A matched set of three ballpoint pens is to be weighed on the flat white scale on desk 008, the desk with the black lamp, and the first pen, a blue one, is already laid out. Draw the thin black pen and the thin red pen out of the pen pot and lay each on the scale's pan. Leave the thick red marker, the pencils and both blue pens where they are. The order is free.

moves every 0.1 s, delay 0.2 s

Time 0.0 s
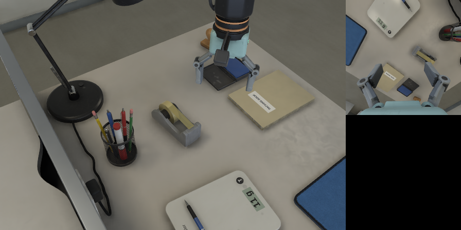C549 R526628384498599485403501524096e533595465

hold
B500505500
B501517500
B502533500
B502546500
B502553499
B502554499
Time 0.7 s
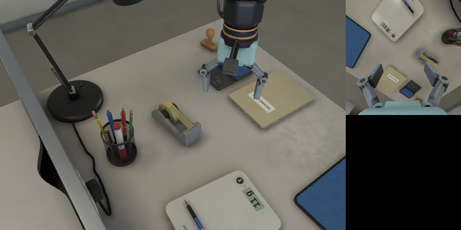C549 R531629376498599485403502524096e536595459

B502549500
B502537500
B501522500
hold
hold
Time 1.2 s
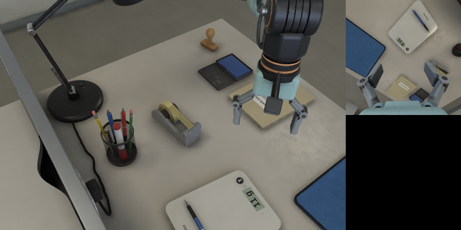C549 R544628354498599485403501525096e550595436

hold
hold
hold
hold
R495501503499508500460
R489501505499516500460
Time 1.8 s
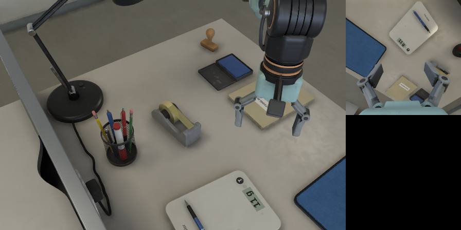C549 R544628354498599485403501525096e551595434

R487501507498518500460
R488501506498518500460
R489502507498519500460
R488501505498519500464
R489501505498518500500
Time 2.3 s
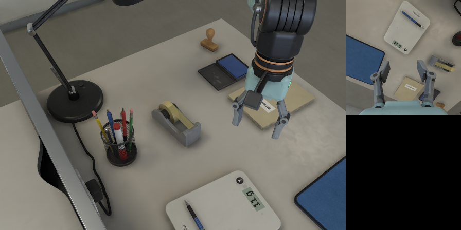C549 R539629356494599484412503548060e551595438

R489502506497518500500
R488502506497518499500
R488501506497518499500
R488501505497518500500
R489501507497518500500
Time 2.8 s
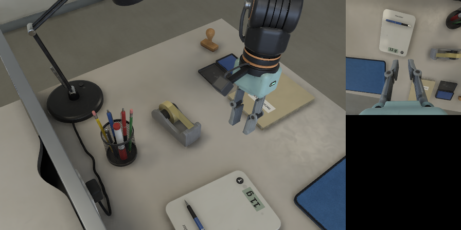C549 R533630359489598482435507575024e551595442

R488501506496518500500
R488501506496518499500
R488502506496518499500
R488501505496518499500
R489501505496518499500
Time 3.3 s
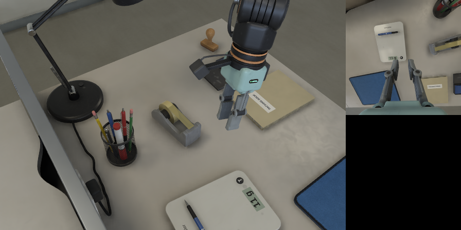C549 R526630362484597480464513592024e552595445

R489501506496518500500
R488501506495518500500
R488501506495518499500
R488501506495518499500
R489502506495517499500
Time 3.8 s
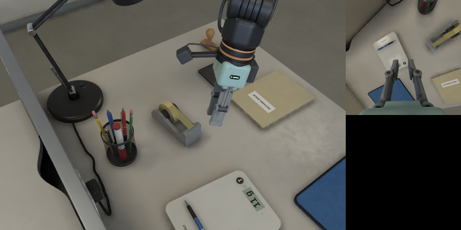C549 R520631365479595479498521598024e553595449

R489502506495517499500
R488501505494517499500
R488501505494518498500
R489501506494518498500
R489501506494517499500
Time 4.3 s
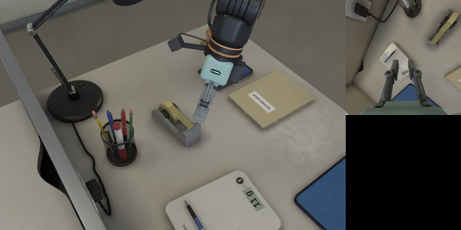C549 R513632369474594477530531590024e555595452

R488501506494517499500
R488501506493517498500
R488501506493517498500
R489501506493517499500
R489501505493517499500
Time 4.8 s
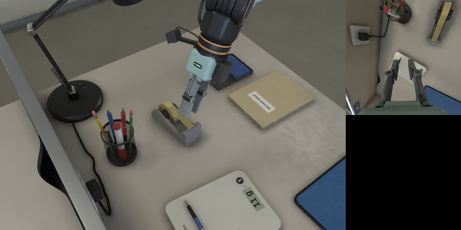C549 R507632372470592475559539571024e557594454

R489501506493517498500
R488501506493517498500
R488501506493517498500
R488501506492516498500
R488501506492516498500
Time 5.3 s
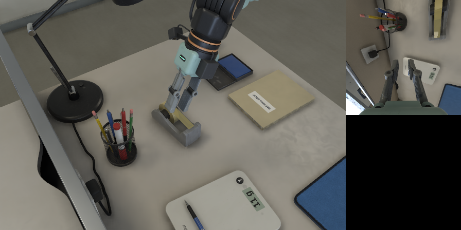C549 R500633375465590473579544542024e559594456

R488502506492517498500
R488501506492517498500
R489501506492516498500
R489501506491516498500
R488501506491516497500
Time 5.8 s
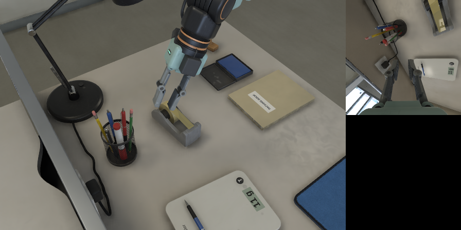C549 R494634378460587472589544509024e561594456

R488501506491516497500
R488501505491516498500
R489501506491516498500
R488501506491516497500
R489501506491516497500
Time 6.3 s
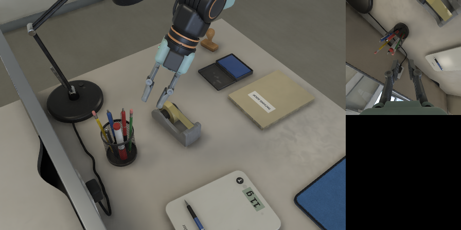C549 R488634381456584470589538475024e563593456

R488501506490516497500
R489501506490515497500
R489501506490515497500
R488501506490515498500
R488501506490515497500
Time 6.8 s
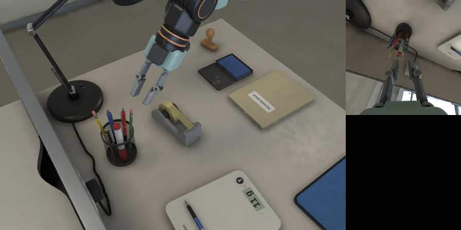C549 R481635385452582469579525443024e565593455

R489501506490515497500
R489501506489515497500
R489501506489515497500
R488501505490514497500
R491501504492510498500
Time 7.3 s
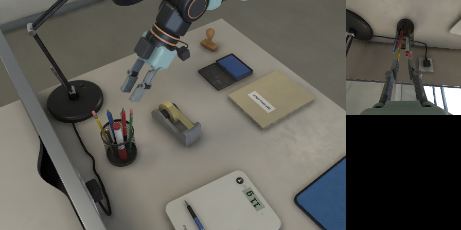C549 R475636388447578467560507420024e566593454

R495500503495506499500
R498500502498503499500
R498500500
R499500500500501500500
hold
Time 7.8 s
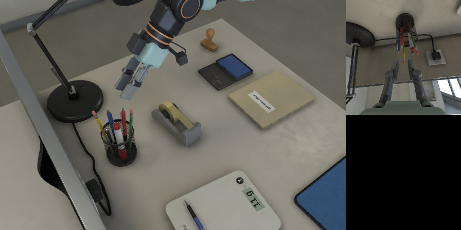C549 R471636390445576466545494411024e566593453

hold
hold
R500509500
R500518500
R500521500
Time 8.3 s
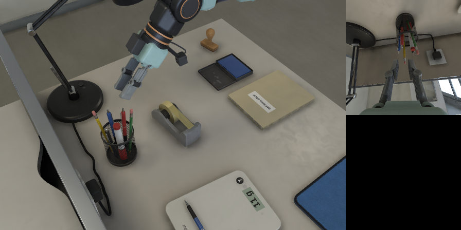C549 R470636390444576467545493411024e566593453

R500521499
R500521499
R500521499
R500521498
R499519498
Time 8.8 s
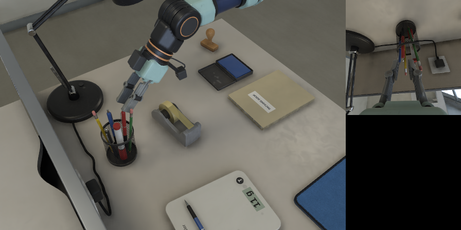C549 R470648389444576467544494411024e565594452

R499515499
R500511500
hold
R500501500
hold
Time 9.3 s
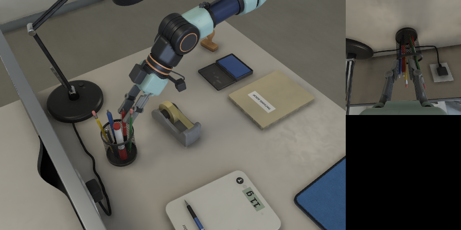C549 R470656389444576467545494411024e563594451

R500500500500500500476
hold
hold
hold
hold
hold
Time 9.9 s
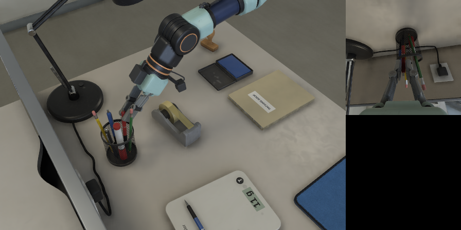C549 R470656389444576467545494411010e563594451

R500496500
R500488501
R501479502
R502471502
R502464502
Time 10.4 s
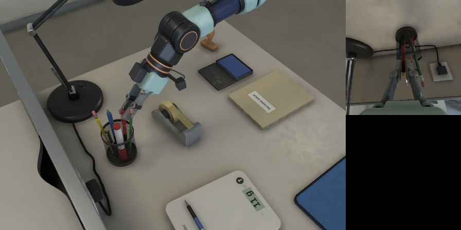C549 R470654389444576467545494411009e564594451

R501458502
R500457502
R500457502
R500468501
R500485500
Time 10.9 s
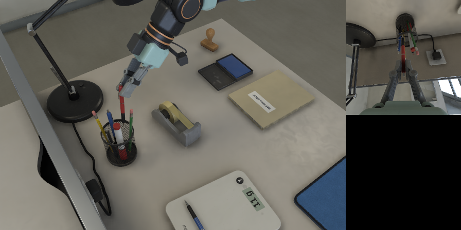C549 R471634390444576467545493411009e566593453

hold
hold
hold
R501482499
R503463496
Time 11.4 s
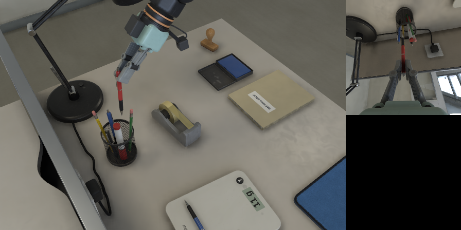C549 R471625391444576467545494411009e566594452

R508456489498500499500
R515458482496502498500
R522474475492504495500
R526491471488505493500
R524504473486505491500
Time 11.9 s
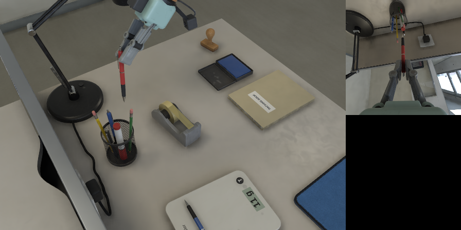C549 R476607385445576465542489410009e562594451

R520510478486506490500
R517513482486506490500
R516514484486506489500
R514514484487505488500
R513515485488505488500
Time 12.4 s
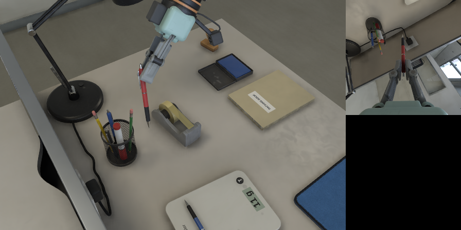C549 R487610372453574452528461412009e561594454

R514516486488506488500
R514517487489506487500
R513517487489505486500
R512517487490505486500
R512518488491505485500
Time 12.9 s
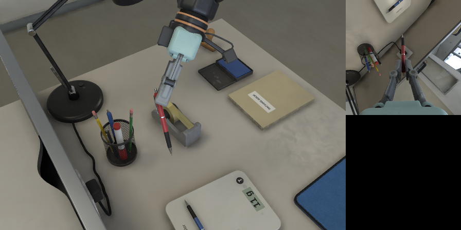C549 R494619364464572441507439421009e563593457

R512518488491505484500
R511518489492505484500
R511519488492505484500
R511519489493505484500
R510519490494505483500
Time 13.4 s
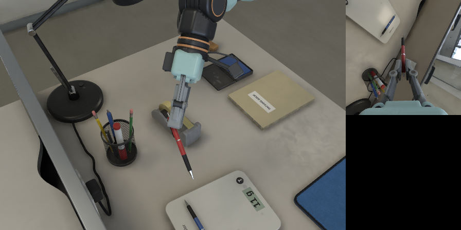C549 R501629358478570432480429433009e562594456

R510520490495504483500
R510519490496504483500
R510519490497504482500
R509520491498504482500
R509521492498504482500
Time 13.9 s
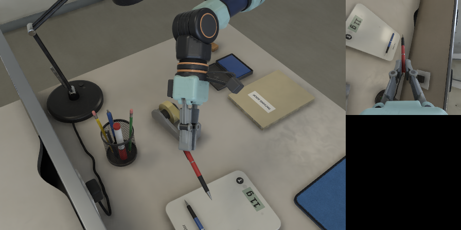C549 R506639352494568427452433443009e560594453

R509521492499504482500
R508520492500504482500
R507521492501504482500
R507521493502504482500
R507521494503504482500
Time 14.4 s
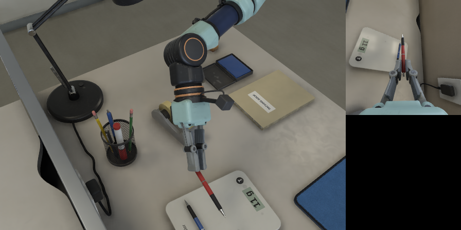C549 R511651347511565425428453449009e555595447

R507522495504503482500
R506523495505503482500
R505523496505503483500
R504523497506503484500
R503522498505502489500
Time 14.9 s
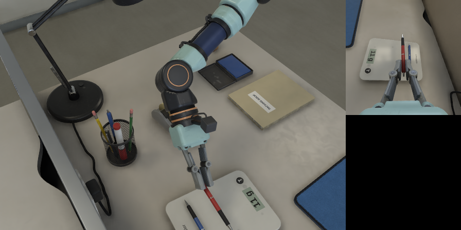C549 R515664344528563428413484452009e547595438

R501520498503501494500
R501512500
hold
hold
R500500500500500500500
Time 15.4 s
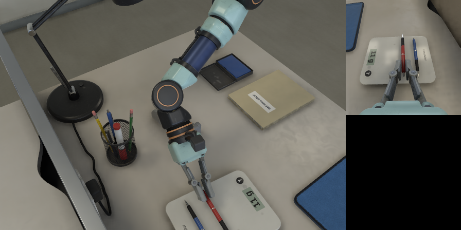C549 R516673343536562430411500454009e538593429

hold
R500501500
R500506499
R500511499
R499511500
R500509501501500499513
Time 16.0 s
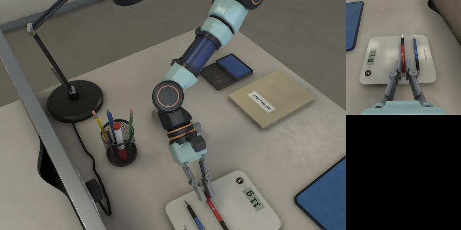C549 R516674343536562430411500454009e538593428

R500505500
R500502500500500500500
hold
hold
hold
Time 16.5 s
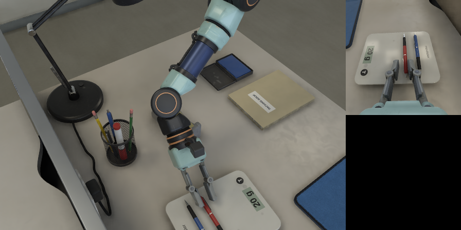C549 R516678343536562430411500454022e535592425

hold
hold
R499488500501500501500
R497476500502500502500
R496472503506499505500
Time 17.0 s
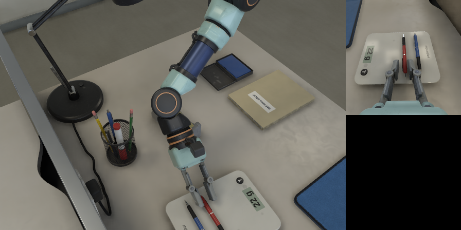C549 R516678343536562430411500454022e535592425

R492472504511498509500
R490473505514498510500
R487474506515498511500
R484476507515498511500
R482477508515498511500
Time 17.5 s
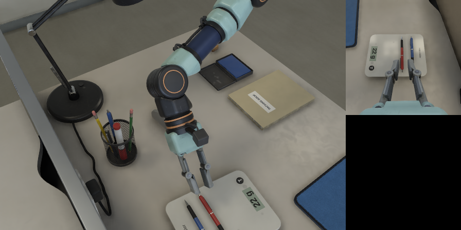C549 R512664345529576441412497452022e543594433

R481479509515497510500
R480480509515497510500
R479482510515497510500
R479483511516497510500
R477483511517497510500
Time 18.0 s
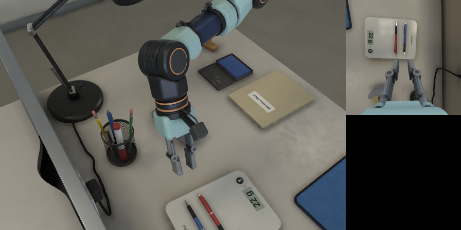C549 R503651349514593465415493447022e541594430

R476485511516497510500
R475486512516497510500
R475488512517497509500
R474488512517497509500
R474489513517497509500
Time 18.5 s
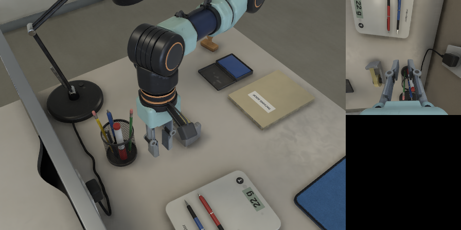C549 R490643356497600493420493441022e536591422

R473491513517497509500
R472492513517496509500
R473493513517497508500
R473495514517497508500
R472497513517497509500
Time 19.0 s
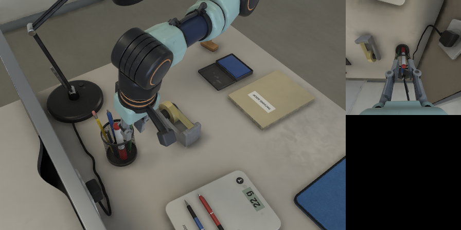C549 R476637362481596522424500435022e530587412

R474499513516497508500
R480500509513498506500
R487501506509498504500
R494501503
R497500501501500501500
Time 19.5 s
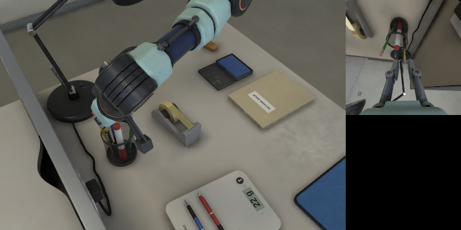C549 R462636369467582547426509433022e525582404

R499500501
hold
hold
hold
R503508497
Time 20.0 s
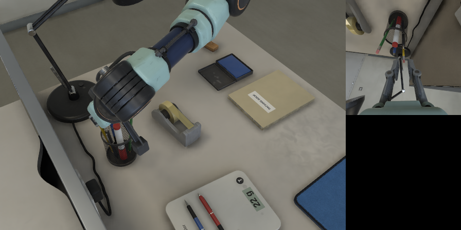C549 R461636370465580549427510433022e524582404

R505516495501501501500
R506519494501502501500
R506519494
R506519494499501500500
R505520496499501500500
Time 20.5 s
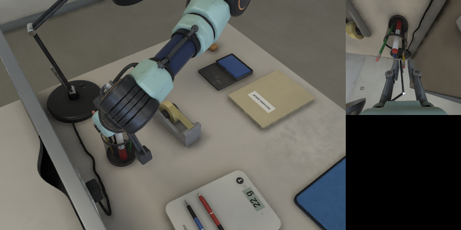C549 R462642368465579551425510434022e524580401

R503520497499501500500
R501519500
R496516504
R492512509
R492506509
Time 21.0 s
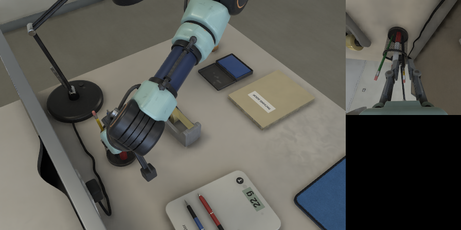C549 R464653367466579552424510436022e521576396

R494503508500500500495
R497501505
R500499503
hold
hold
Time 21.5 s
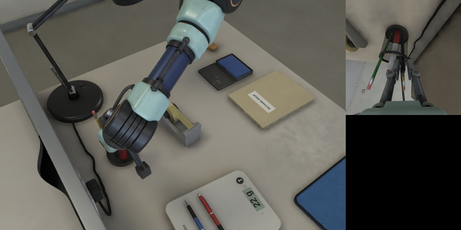C549 R461657371466579551424510436017e519576397

hold
R500500500500500500483
hold
hold
hold
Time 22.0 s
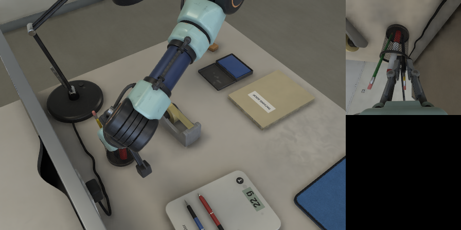C549 R461656371466579551424509436015e520577398

hold
hold
R500496500
R500488499
R499479498
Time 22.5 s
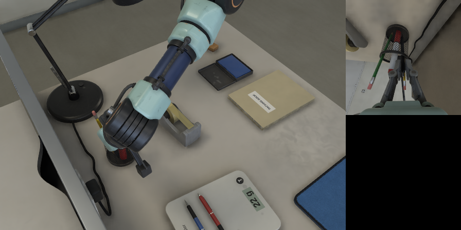C549 R461656371466579551424509436011e520577398

R499471498
R499465498
R499459498
R498456498501501500500
R499457498
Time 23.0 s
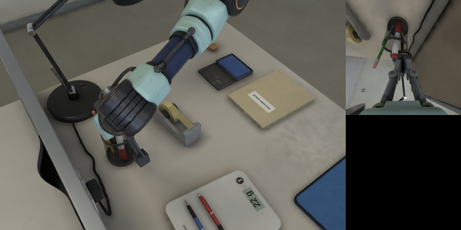C549 R461644370466579550424509435011e523580402

R499468499
R500484500
hold
hold
hold
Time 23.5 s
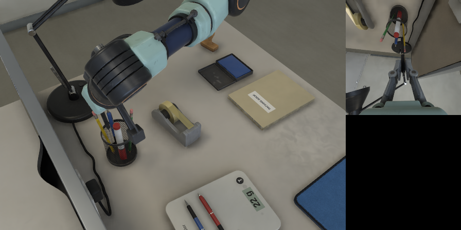C549 R461625369467579551424509436011e524581403

R513502495493501497500
R527505490486502493500
R533509489484502492500
R532510489483502492500
R533511489483503491500
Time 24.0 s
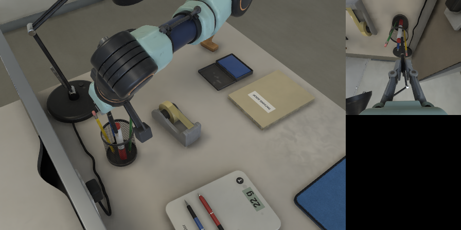C549 R467626367471585543423506436011e526583405

R532511490483503490500
R532512489483503490500
R531514490483503491500
R531515489483503490500
R531515490483503490500
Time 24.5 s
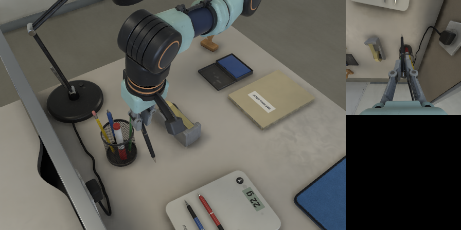C549 R484632361487598515421499439011e533589415

R530516489483503490500
R530517490483502490500
R529518490483502490500
R529519491483503489500
R527520491483503489500
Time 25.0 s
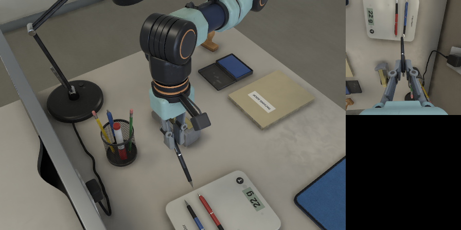C549 R500640355504599486417495444011e541593427

R525522491483503489500
R524523492483503490500
R523525493483503489500
R521526494484502489500
R517528494484502489500
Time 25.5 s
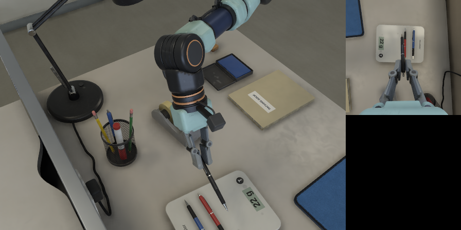C549 R515652350521588457414496450011e547595437

R513529495484502489500
R510530497485503490500
R505526498491502494500
R502521500496501497500
R501512500
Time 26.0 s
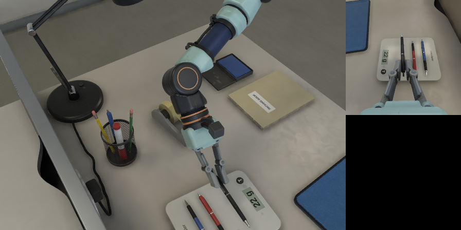C549 R524667347535566433411500453011e548595438

hold
hold
hold
R500507500
R500512500
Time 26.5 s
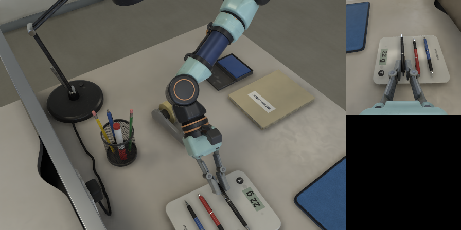C549 R524673347536563431411500454011e546595436

R499511500
R499509500500501500513
hold
hold
hold
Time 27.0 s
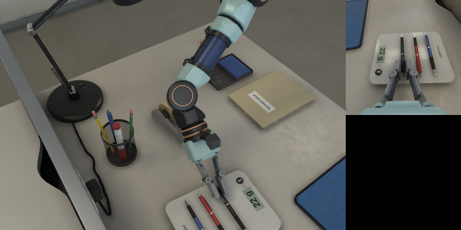C549 R524677347536562430411500455012e543594433

hold
hold
R500489501
R500477503500499501536
R498469506
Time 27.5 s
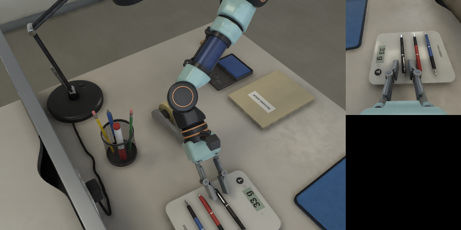C549 R524678347535562430411500455024e543594433

R496464508
R493460513
R491459518
R490463519
R491470517
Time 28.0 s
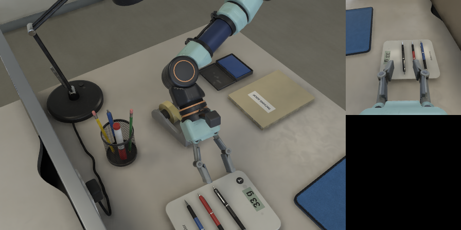C549 R522661351535563431411499454055e551595442

R494483511
R498495504500500499500
R500499500
hold
hold
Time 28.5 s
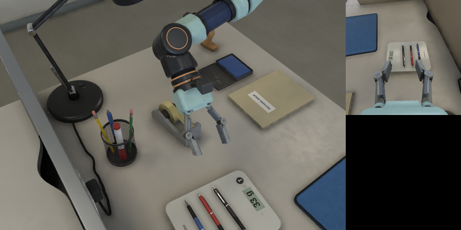C549 R519648358535563430411500455060e556595446

hold
hold
hold
hold
hold
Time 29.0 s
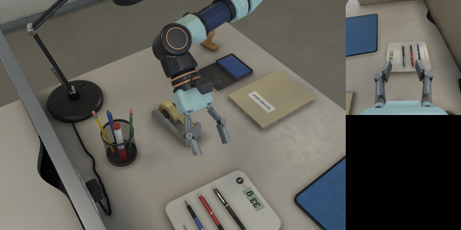C549 R519648358535563430411500455060e556595446

hold
hold
hold
hold
hold
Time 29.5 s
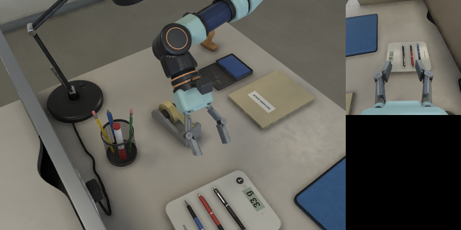C549 R519648358535563430411500454060e556595446

done
